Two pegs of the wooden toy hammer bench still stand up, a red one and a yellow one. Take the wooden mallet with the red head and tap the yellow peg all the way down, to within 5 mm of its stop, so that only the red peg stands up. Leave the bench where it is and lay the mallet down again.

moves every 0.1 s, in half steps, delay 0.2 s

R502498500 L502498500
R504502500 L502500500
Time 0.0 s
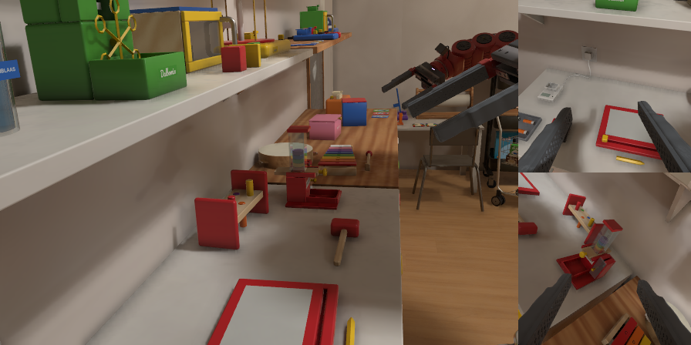C517 R588555594412541475458459581080e692530590 L542529391411545503497489599080e643513415

R502512500e500512500 L502510502e500512500
R502524502e500526500 L502522502e500526500
R502538502e500542500 L504538502e502542500
R502550502e500552500 L504550500e500552500
R502564500e500560496 L502562500e500560502
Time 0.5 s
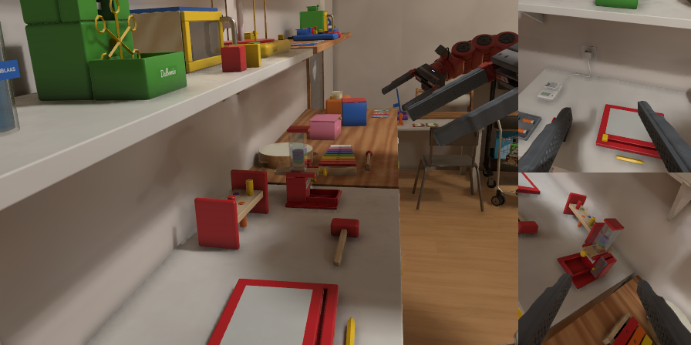C517 R588557594412541475457459581080e692531590 L542531391411545503497489599080e643514415

R502566500e500562496 L502564500e500562504
R502560500e500560498 L502558502e500558502
R502558502e500558500 L502556502e500558502
R502552500e500554500 L502552502e500554500
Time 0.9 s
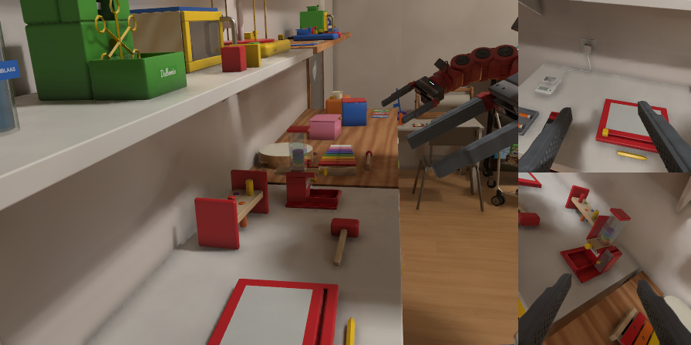C517 R588567594413541475457459581080e692541589 L542541391411545503497489599080e643524416

R502552500e500554500 L502552500e500554500
R502552500e500554500 L502552500e500554500
R502554502e500556500 L502552500e500556500
R502554502e500556500 L502552502e500556500
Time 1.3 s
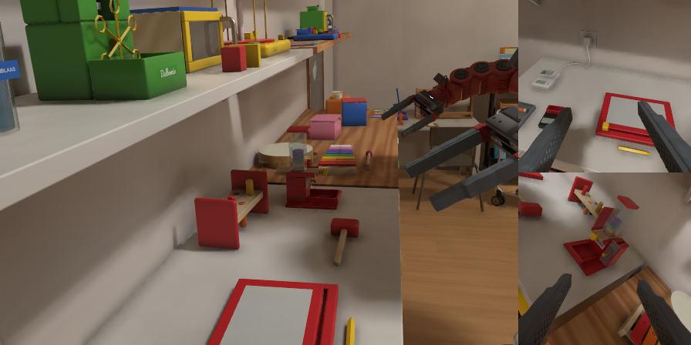C517 R588577594412541475457459581080e692550589 L542550391411545503497489599080e643533416

R502552502e500554500 L502550500e500554500
R502550500e502552500 L502548500e502552500
R502552500e500554500 L502550500e500554500
R502552500e500554500 L504552502e502554500
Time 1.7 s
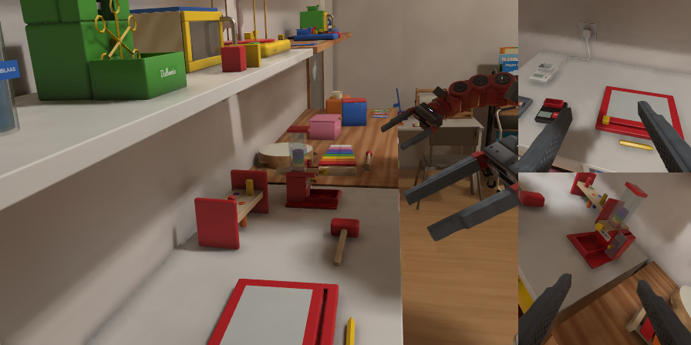C517 R588586594412541475457459581080e692559589 L542560391411545503497489599080e643542416

R502552500e500554500 L502552502e502554500
R502548500e502552502 L502548502e502552500
R502540502e502548504 L502540500e500548496
R502528502e502534504 L502526500e500536496
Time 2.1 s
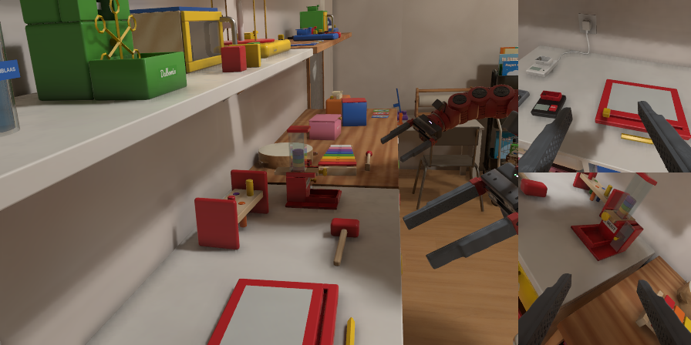C517 R588595594412541475457459581080e692568589 L542569391411545503497489599080e643551416

Le500520498
hold
hold
hold
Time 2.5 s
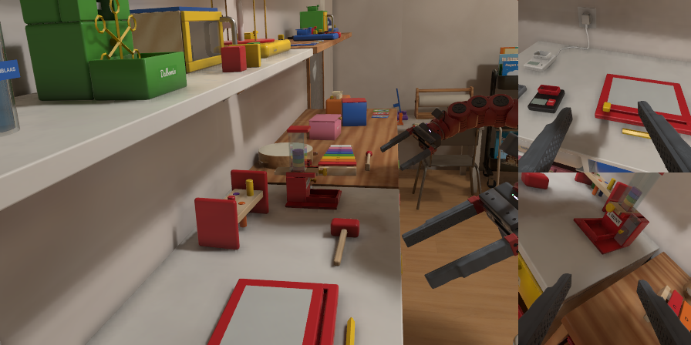C517 R588600594412541475458459581080e692574590 L542574391411545503497489599080e643558415

L501502514498506500500
L500504528494512500497
L499506548490522499500
L498508562486528499495
L497508576484534497500
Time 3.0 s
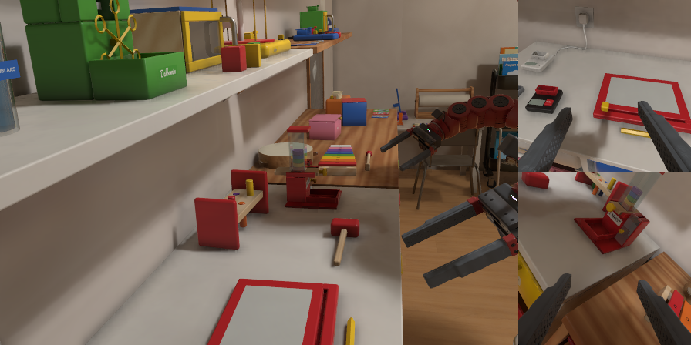C517 R588600594412541475457459581080e692575590 L542575393411546504500490600080e643558415

L496510586482538497500
L496512590480542497497
L496512592480542497495
L496512592480542497500
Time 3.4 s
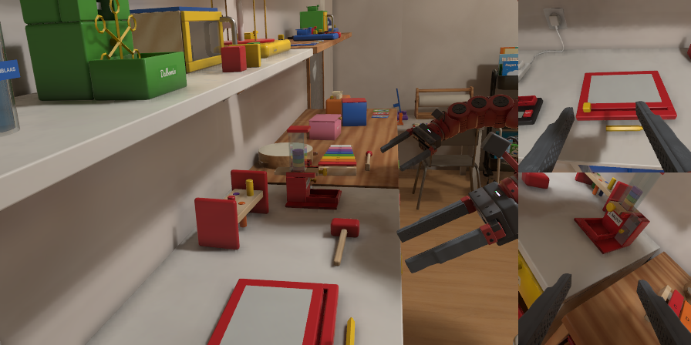C517 R588601594412541475457459581080e692575590 L541576404413548515517499599075e642559417

L496514592480544495500
L498514592480544495500
L498512590480542497495e461504509
L498512590480542497500e459506513
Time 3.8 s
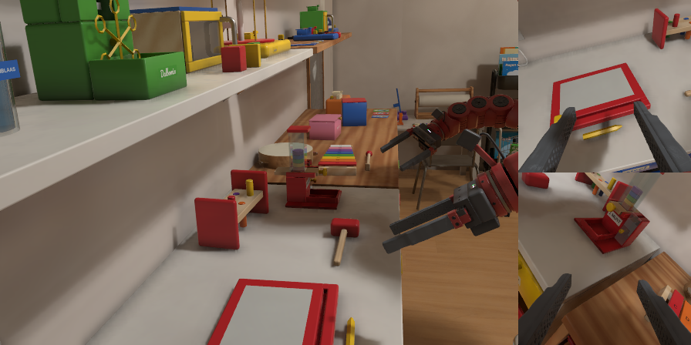C517 R588601594412541475457459581080e692575590 L540579419420552529540510591070e638560418

L498512590480542497500
L498514588480542495500
L500514590480544495496
L500514588480542495500
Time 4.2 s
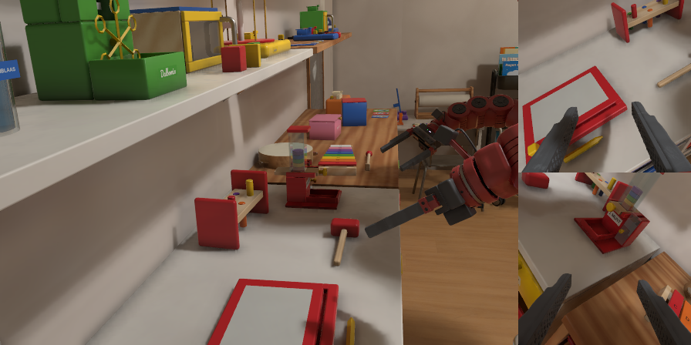C517 R588601594412541475457459581080e692575590 L539581434429557541560519577065e632560420

L500514588480542497497
L502514590480542497500
L502514588480542497500
L500514588480542495500
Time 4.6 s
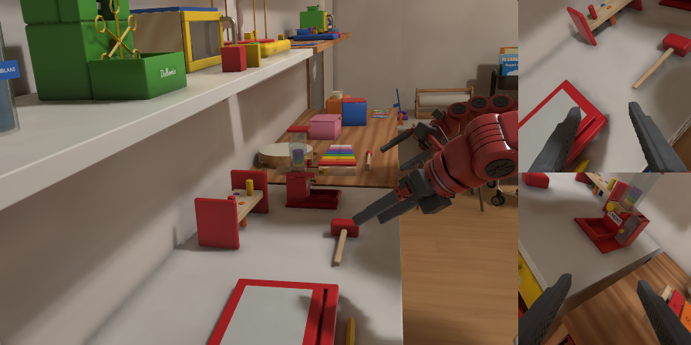C517 R588601594413541475457459581080e692575590 L539584449442564550577526558058e624559422

L500514586480542495496
L502514586480542495500e438474524
L500514584480542497497e442468526
L500514584480542497500e436466530
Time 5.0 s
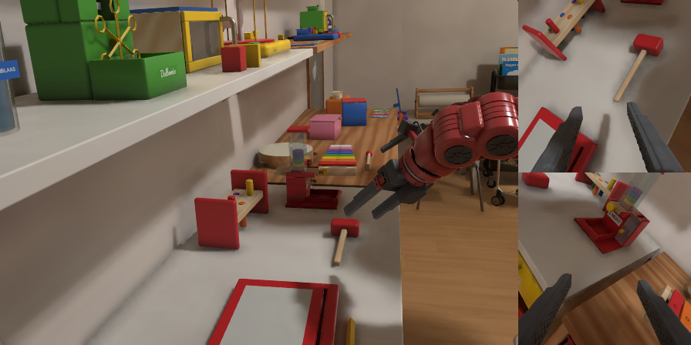C517 R588601594412541475457459581080e692575590 L539587464455571554589530534054e615558426

L500516582480542495500e434466537
L499524574479542493500e431470543
L497530568479540493500e431470551
L496534556479538491500
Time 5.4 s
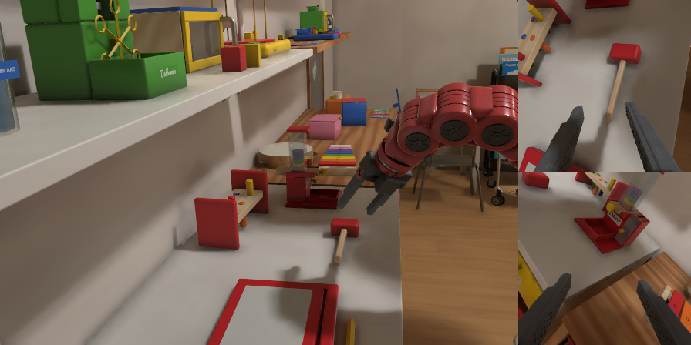C517 R588601594412541475457459581080e692575590 L539590478470578554595530508051e605553431

L495536546481534491497
L496534532483528491500
L498530524487522493500
L499520514
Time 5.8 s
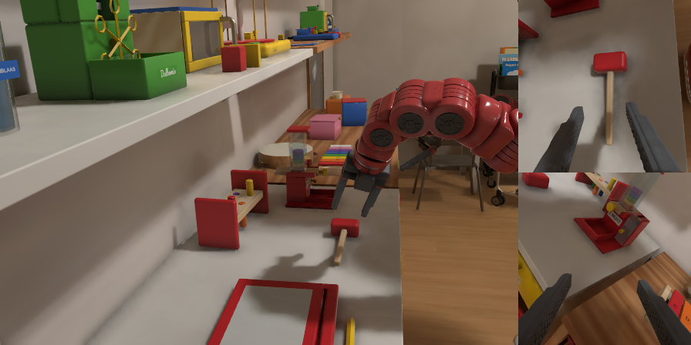C517 R588601594412541475457459581080e692574590 L538596488486585550595525484051e593549440

hold
hold
L502498500498500500500
hold
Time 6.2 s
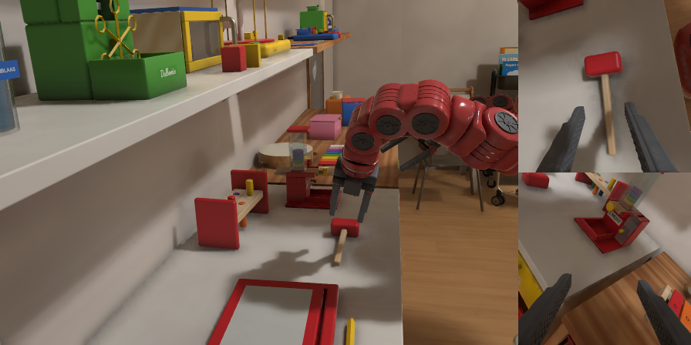C517 R588601594413541475457459581080e693574590 L537600491493588547594521473048e588549446

hold
hold
hold
hold
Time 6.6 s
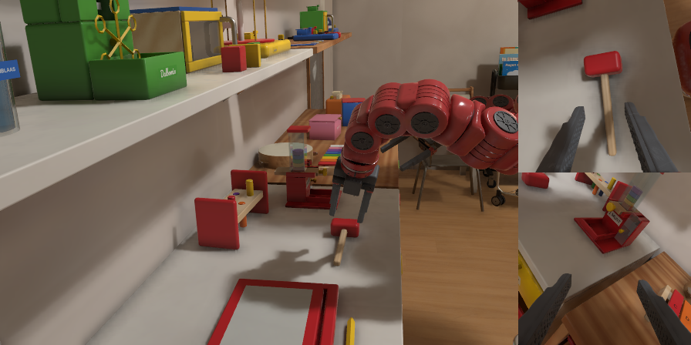C517 R588601594412541475457459581080e693574590 L537600491494589546594521473048e588549446

hold
L504496500
L504494500
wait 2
L502498500
hold
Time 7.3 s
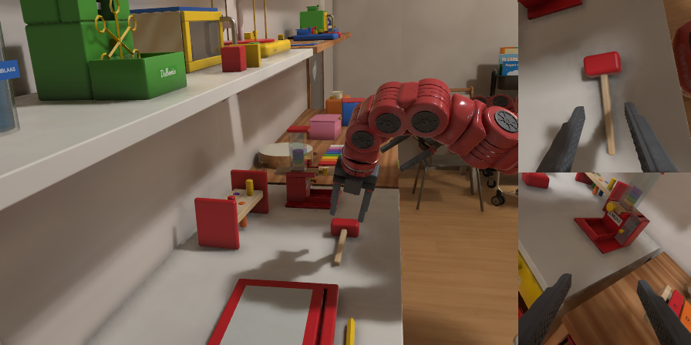C517 R588601594412541475457459581080e693574590 L537600491493589546594521473048e588549446

hold
L501514510500500494497
L499532520497500486500
L498556532494500478500
L498568536492500476491
L501570538493500478500
L502564534493500482500
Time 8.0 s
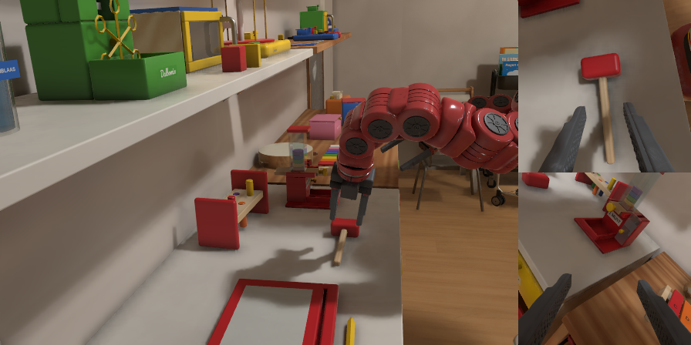C517 R588601594412541475458459581080e693574590 L537604493499589545595514473045e585550450

L506552528493500486500
L505540518
L505522510496500496500
L502510504498500498497
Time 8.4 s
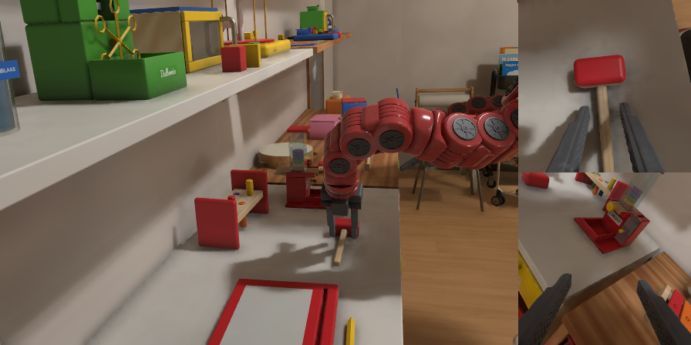C517 R588601594413541475457459581080e693574590 L537616499510590542596502472036e578554461

L502500500
L502498500500500500464
hold
hold
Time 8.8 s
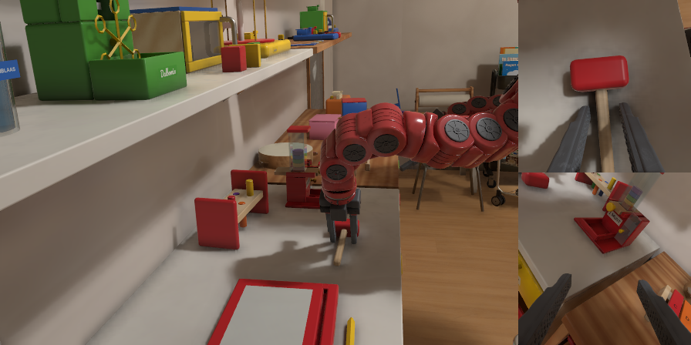C517 R588601594412541475458459581080e693574590 L537619501512590541596500472033e577554464

hold
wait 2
L500476500500500502500
L498454500500500504500
L488432505501498514500
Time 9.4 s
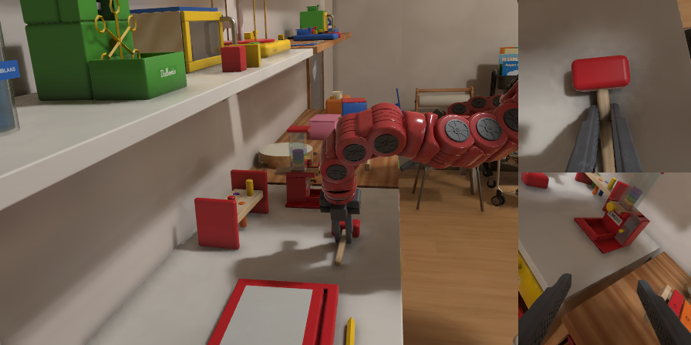C517 R588601594412541475457459581080e693574590 L537619501512590541596500472013e578555464

L479424509504496522500
L469428516504494534500e530476466
L465438518505492538500
L465444520505492542500
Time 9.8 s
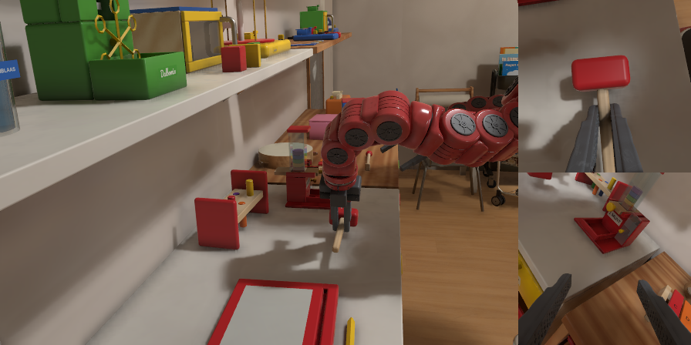C517 R588601594412541475457459581080e693574590 L535610501506591541596506473013e579551460

Re498500502 L461444523507492546500e538506473
L462446525507492546500e539510477
L460446525507494546500e535512484
L456448525507492546500e532514492
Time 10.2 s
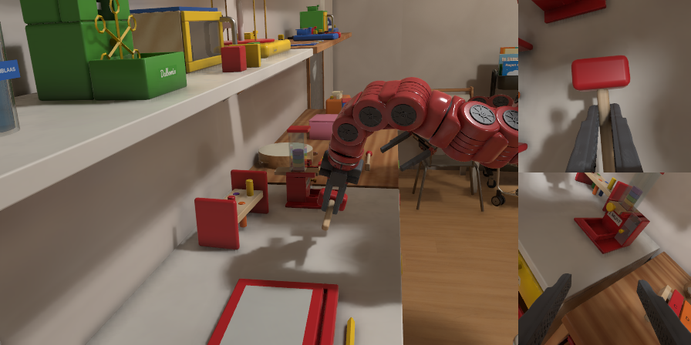C517 R588601594412541475457459581080e693574590 L529600504483589542593528478013e585549455

L454452525505492546500e530520500
L452456525505492546500e530522504
L450460526505492546500e527522508
L448464530505492546500e525528516
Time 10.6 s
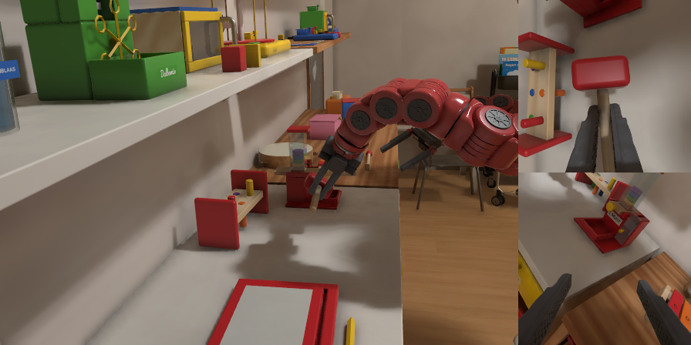C517 R588601594412541475457459581080e693574590 L522592509459580544584552483013e590551453

L444464532505492548500e520536525
L442470534505492548500e518540531
L442476534505492546500
L440478534505492546500
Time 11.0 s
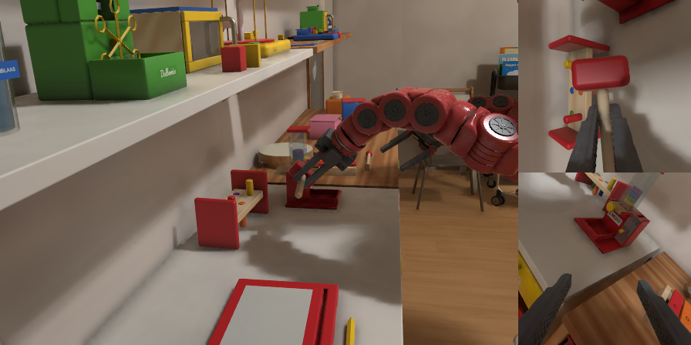C517 R588601594413541475457459581080e693574590 L513586513438566543569572488013e594555456

L438480536505492548500
L438482536503492548500
L440484534503492548500
L442484534503492546500
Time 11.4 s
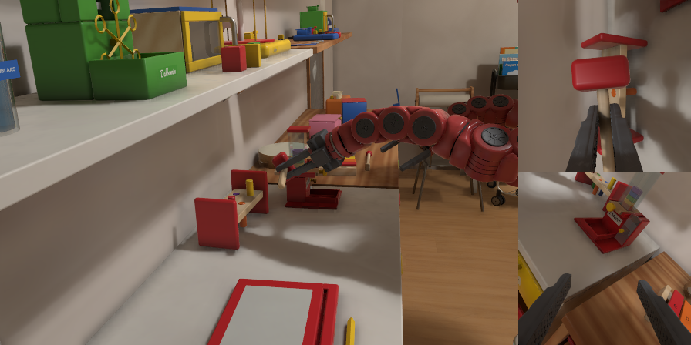C517 R588601594413541475457459581080e693574590 L503582519422546542548587493013e595561462

L444488532503492544500e502580592
L450492534503492538500e508584610
L456492529502492534500e503570608
L462486531502494532500e496544588
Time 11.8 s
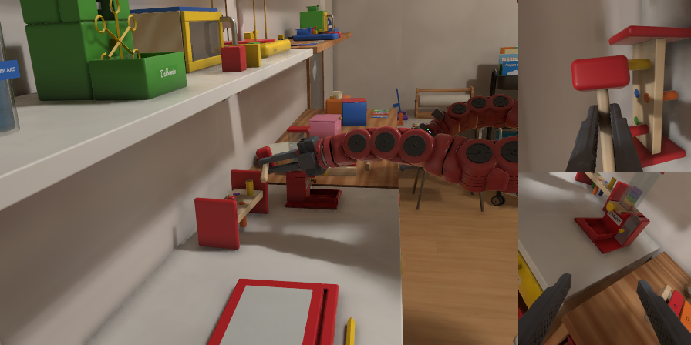C517 R588601594413541475457459581080e693574590 L492580525411523540524597497013e595570472

L466486524502494528500
L475494518502496522500
L485494511
R502498498 L494496506500498506500
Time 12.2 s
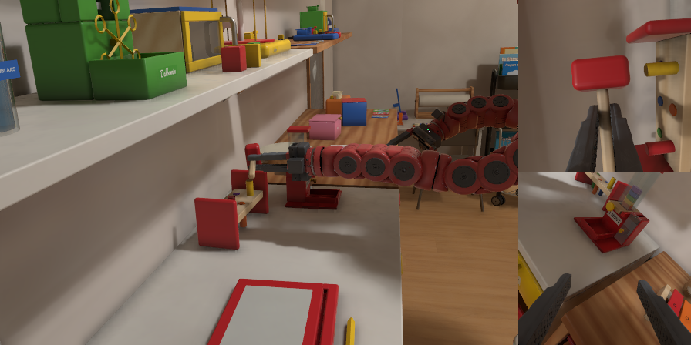C517 R588601594412541475458459581080e693574590 L485578530407505536506600500013e595579487

hold
hold
hold
hold
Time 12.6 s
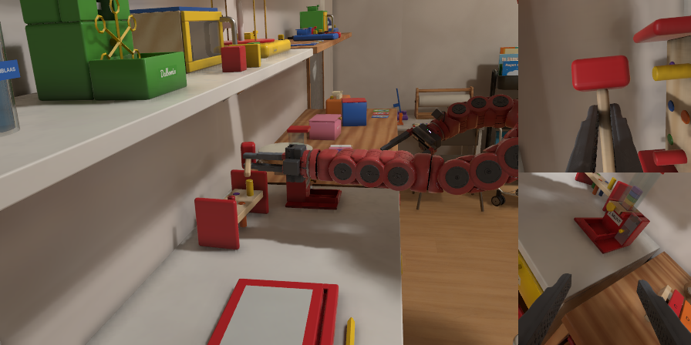C517 R588601594413541475457459581080e693574590 L483578531406500535500600500013e594580490

hold
L502540502500502500500
L502578502500504500500
L500582498
L500546494
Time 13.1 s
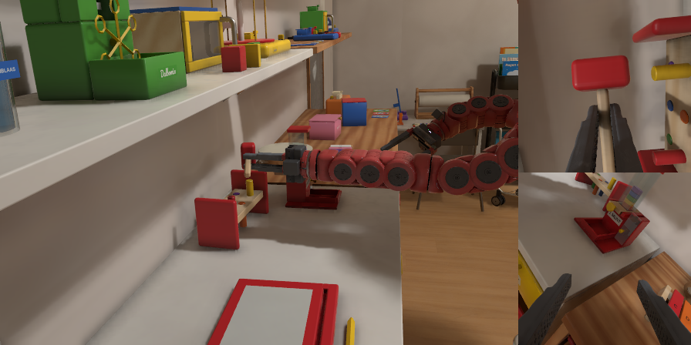C517 R588601594412541475457459581080e693574590 L483579532406500535500600500013e594580490

L499494492e498494494
L502448496e503492492
L502422498e504492498
L504466500e500496496
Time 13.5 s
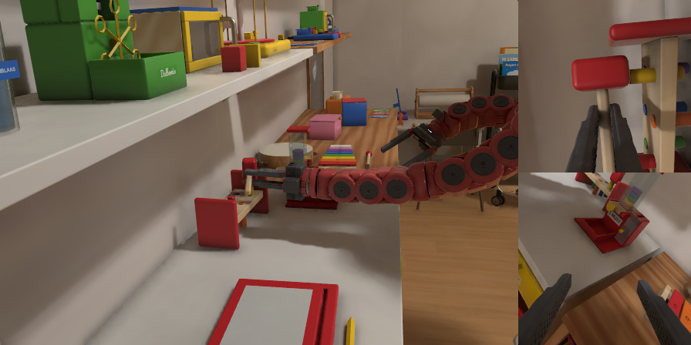C517 R588601594412541475457459581080e693574590 L483588531407499537499600501013e593580489

L504536498
L502590498
L500580496
hold
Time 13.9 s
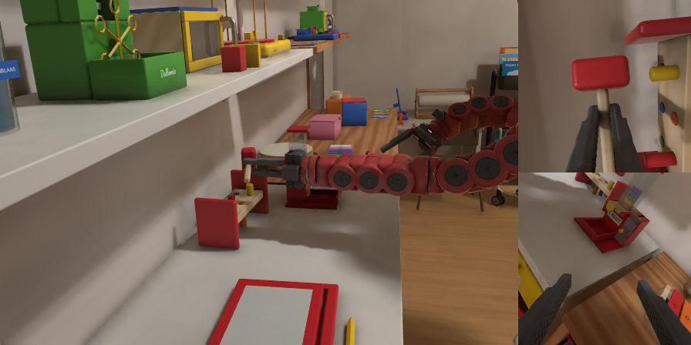C517 R588601594412541475458459581080e693574590 L483583532407501537501600500013e593580488

L500496494
L500450496
L502422498
R502496498 L506450502
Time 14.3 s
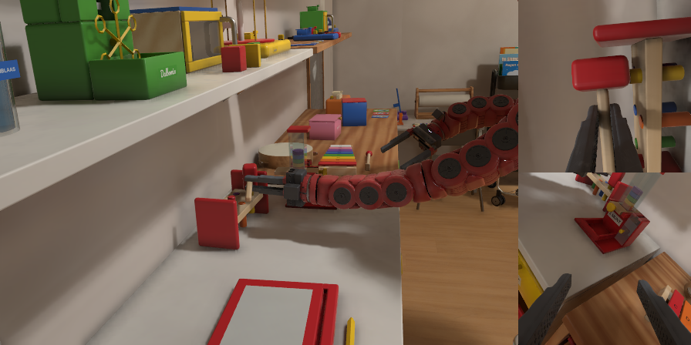C517 R588601594413541475457459581080e693574590 L483592531407499536499600501013e592579490

L506502500
L504552500
R502500500 L500568498500498502500
L498568498
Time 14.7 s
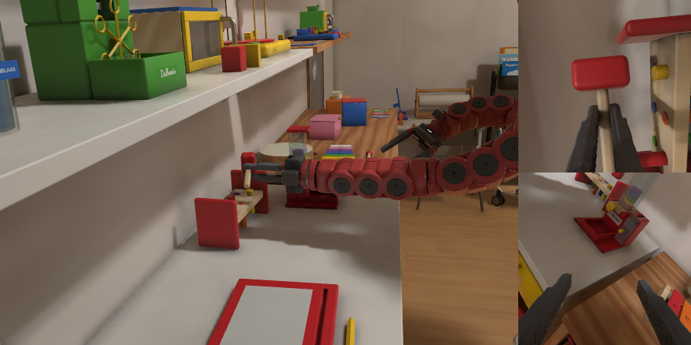C517 R588601594412541475458459581080e693574590 L483585531407501537501600500013e593579487

R502498500 L500550500
L502532500
L502488500e502486496
Re500500502 L500458500e502474472
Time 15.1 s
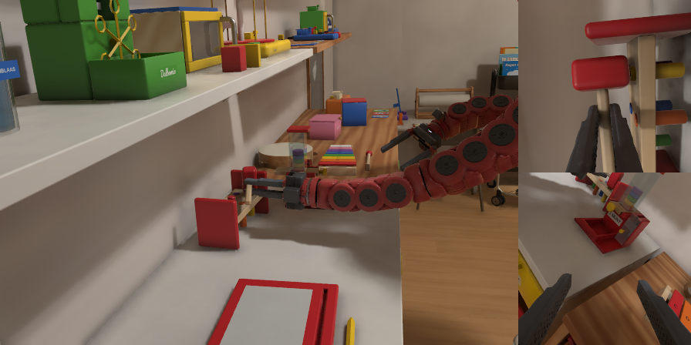C517 R588601594412541475457459581080e693574590 L483595531407498536499600501013e591579492

R500498498 L502428500e499466458
Re502498500 L504410502e497466454
L508426505e498476466
Le498486478
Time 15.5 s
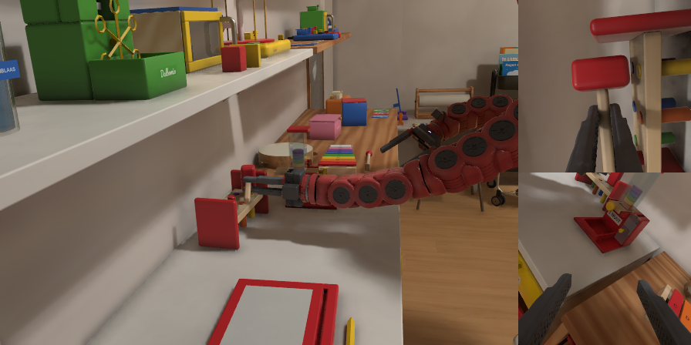C517 R587601594413541475457459581080e693574590 L482591530406500535500600499013e591576489

L506482504
hold
hold
hold
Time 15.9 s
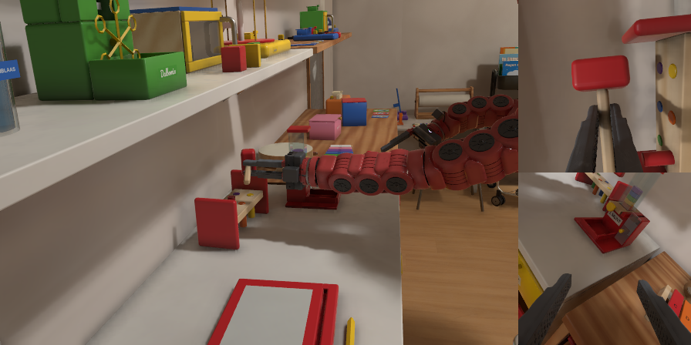C517 R588601594413541475458459581080e693574590 L483582531407500536500600500013e591572485

R502498500
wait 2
Le504514502
L504498500500502500500e504520502
Le506526502
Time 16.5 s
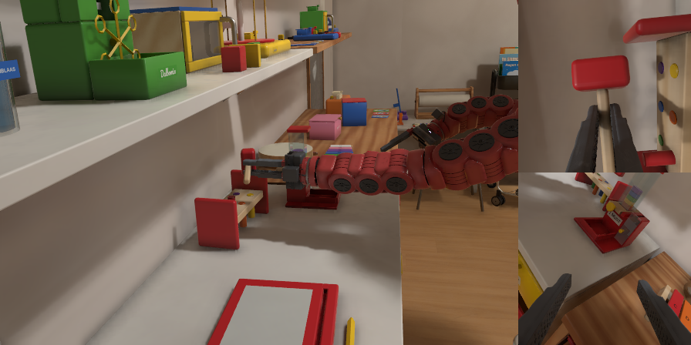C517 R588601594412541475457459581080e693574590 L483582531407500536500600500013e591572485

hold
R502498498 L504492500e506522506
Le507518508
hold
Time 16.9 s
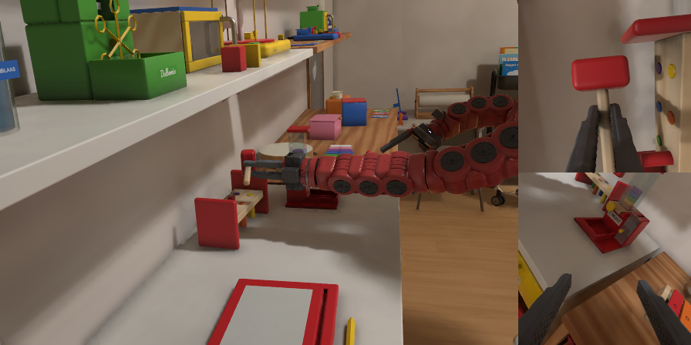C517 R588601594412541475458459581080e693574590 L483582531407500536500600500013e592576486

R502498500
hold
hold
Le503510510
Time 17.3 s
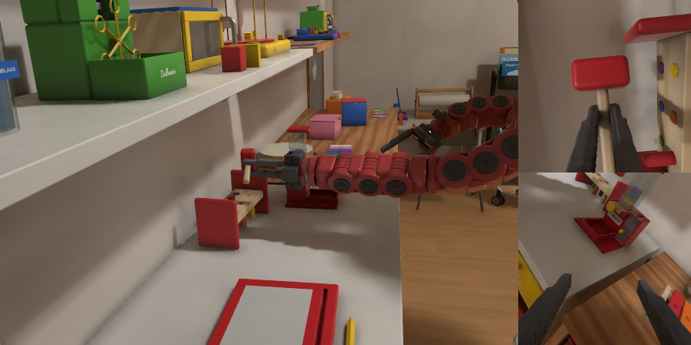C517 R588601594412541475457459581080e693574590 L483582531407500537500600500013e592578487

hold
L514500493499500492500
L525502486499504484500e524512496
L540504475498506472500e533506488
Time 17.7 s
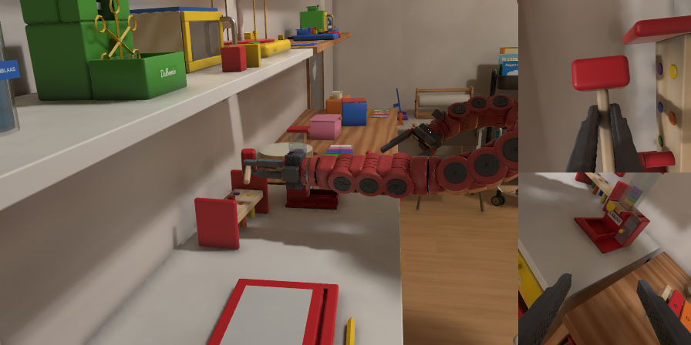C517 R588601594413541475457459581080e693574590 L483582531407500536500600500013e593579487

L552504468498508464500e532494476
R502498498 L562506464497508458500
L565510459497508456500
L569514459497510454500
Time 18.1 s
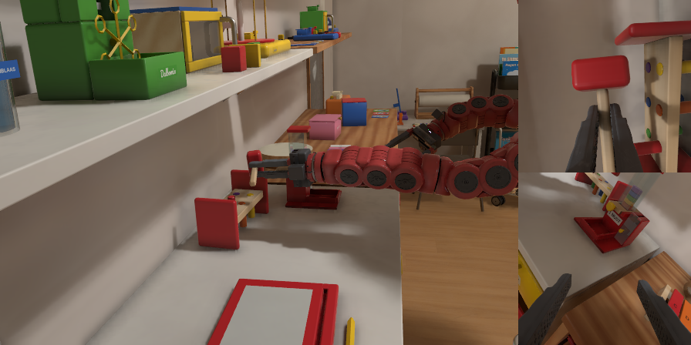C517 R588601594412541475458459581080e693574590 L488583528409513538513599498013e598581487

L569514461495510452500e500468444
L570514463495510452500e490462437
L572514465495510450500e481456433
L572518465495510450500
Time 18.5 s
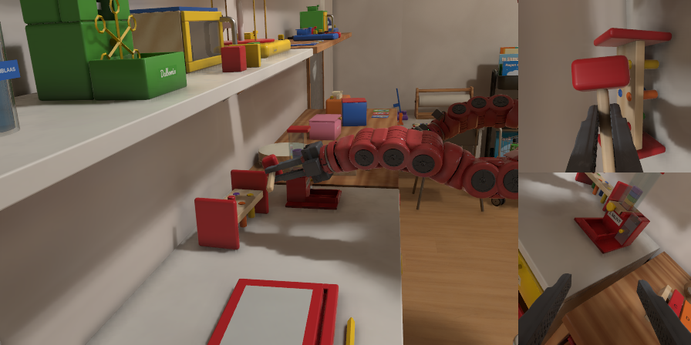C517 R588601594412541475457459581080e693574590 L498585521416536541537593496013e601578480

L570520465495512450500
L568524467497512450500
L566524469497512450500
L564528472497510450500e464462466
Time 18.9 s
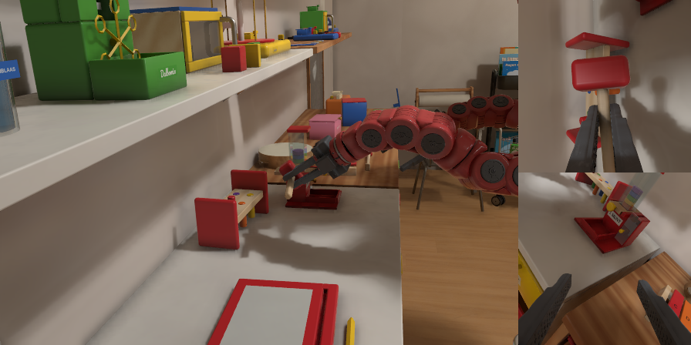C517 R588601594412541475457459581080e693574590 L509588515431558544560579491013e598571471

L562532474495512450500e459460463
L558536474495512450500e457460461
L556538474495512450500e455462465
L555540478495510450500e456464473
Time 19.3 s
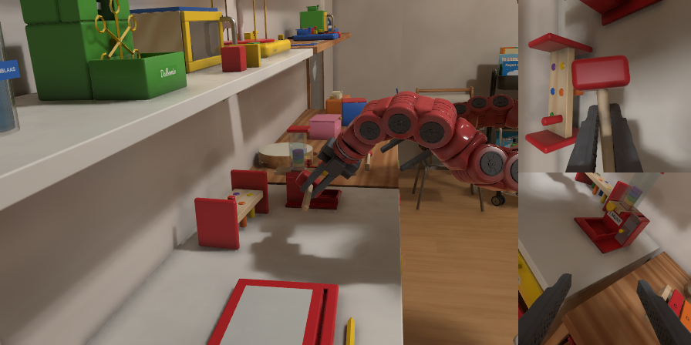C517 R588601594412541475458459581080e693574590 L519593510452575545579560486013e593566465

L553542478495510452500e456466479
L547540479495510452500e455466487
L549544477495508452500e457470493
L545544477495508454500e456472503
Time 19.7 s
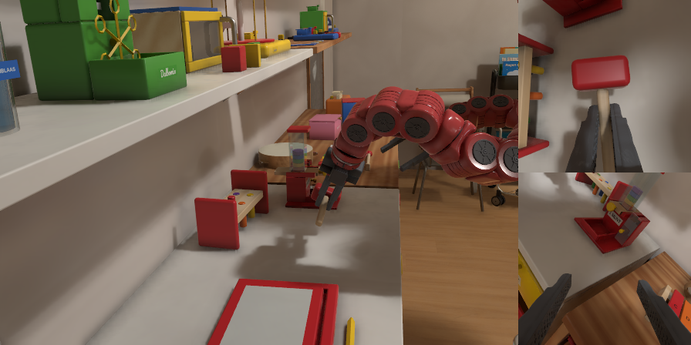C517 R588601594412541475457459581080e693574590 L527600506477586545591536479013e586560460

L541546481495508458500e459476513
L535552486496506468500e471486516
Re498500502 L523556488496504478500e483496521
Re498500502 L512550493e493502519
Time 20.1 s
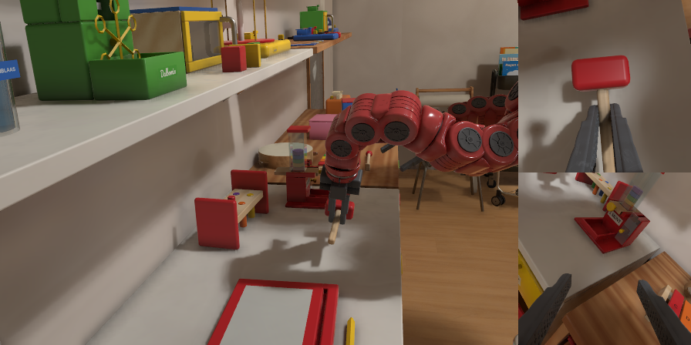C517 R588601594413541475457459581080e693574590 L535608502503590543596510474013e579556460

Re498500504 L506540498e499504514
Re496506496 L504524498
hold
hold
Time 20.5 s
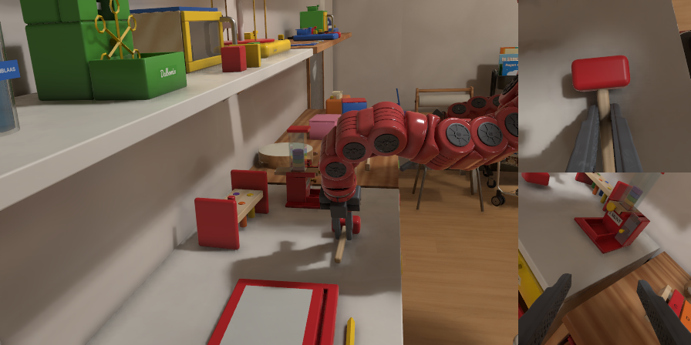C517 R588601594413541475457459581080e693574590 L538617501513590542596500472013e577555463

hold
hold
L500500500502498500521
hold
hold
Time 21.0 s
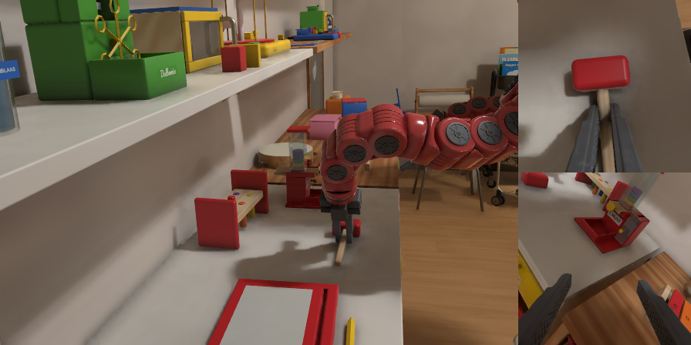C517 R588601594412541475458459581080e693575589 L538619501512590541596500472013e578556463

hold
hold
hold
L502488494500500502505
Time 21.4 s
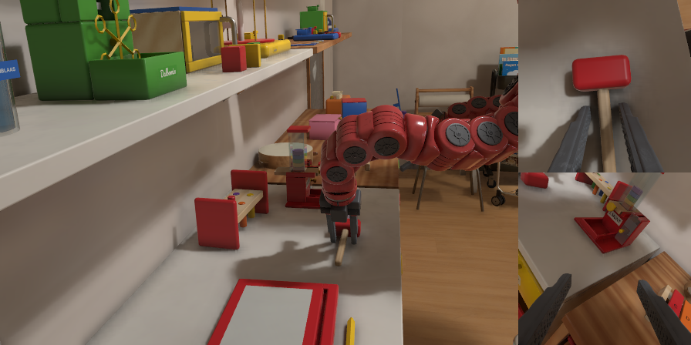C517 R588601594413541475457459581080e692575589 L538619501512590542596500472034e578556463

Re498500504 L499470486500500506500e507482481
L498444472503500512510e517470459
L503420460505500518500
L509406449508500524510
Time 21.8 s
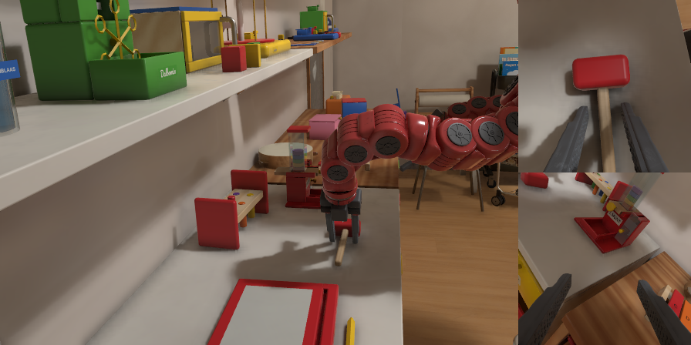C517 R588601594412541475457459581080e693575589 L537618500511590542596501473039e578555462

L514400445508500526500
L517408449510502525505
L515420457507502522500
L514442469507502516500
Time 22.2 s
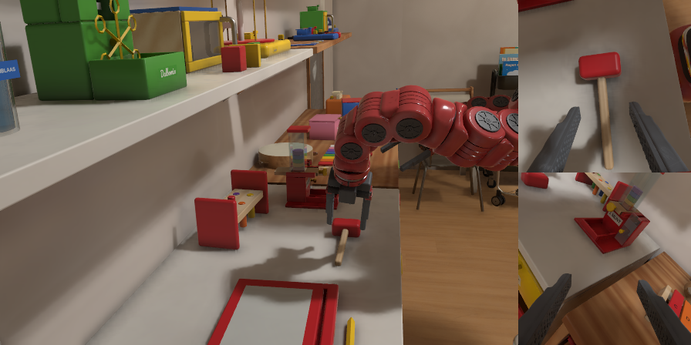C517 R588601594412541475457459581080e693575590 L538604493500589545595514473059e585549449

Le516494475
hold
hold
hold
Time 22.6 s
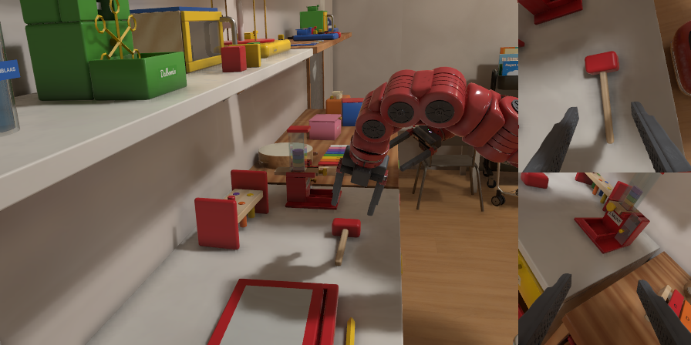C517 R588601594412541475458459581080e693575590 L540593487491587548593524473064e592544440

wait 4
L502496500
hold
hold
hold
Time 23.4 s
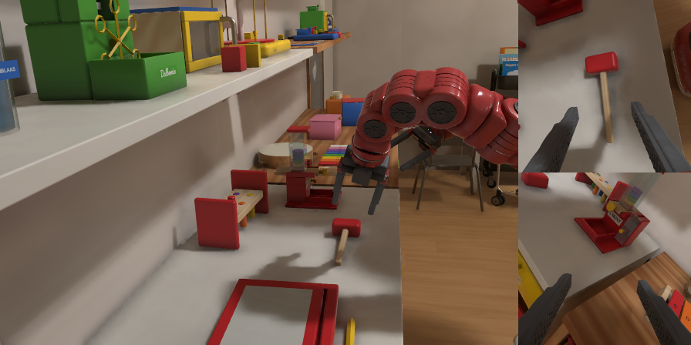C517 R588601594413541475457459581080e693575590 L540593486491587548593525473064e592545440

hold
hold
hold
hold
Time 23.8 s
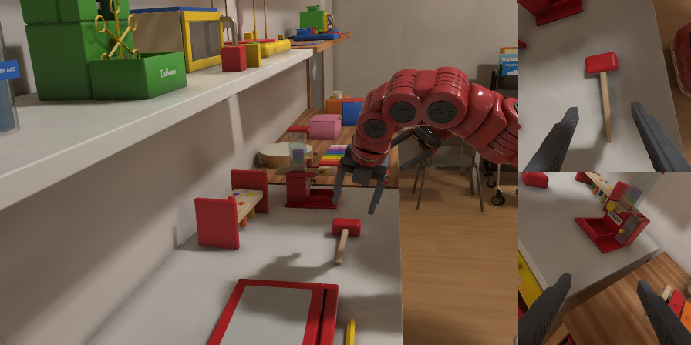C517 R588601594412541475457459581080e693575590 L540593486491587548593525473064e592545439

hold
hold
hold
hold
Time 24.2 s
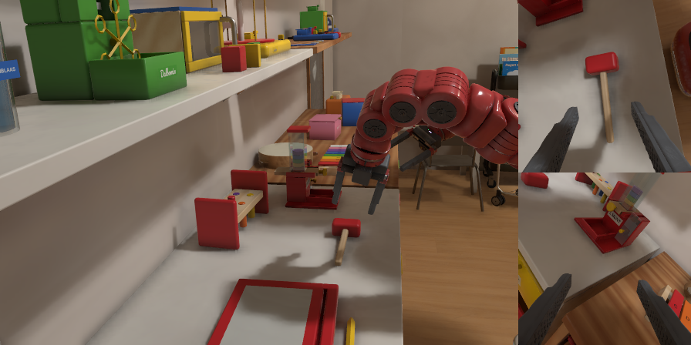C517 R588601594412541475457459581080e693575590 L540593486491587548593525473064e592545439

done
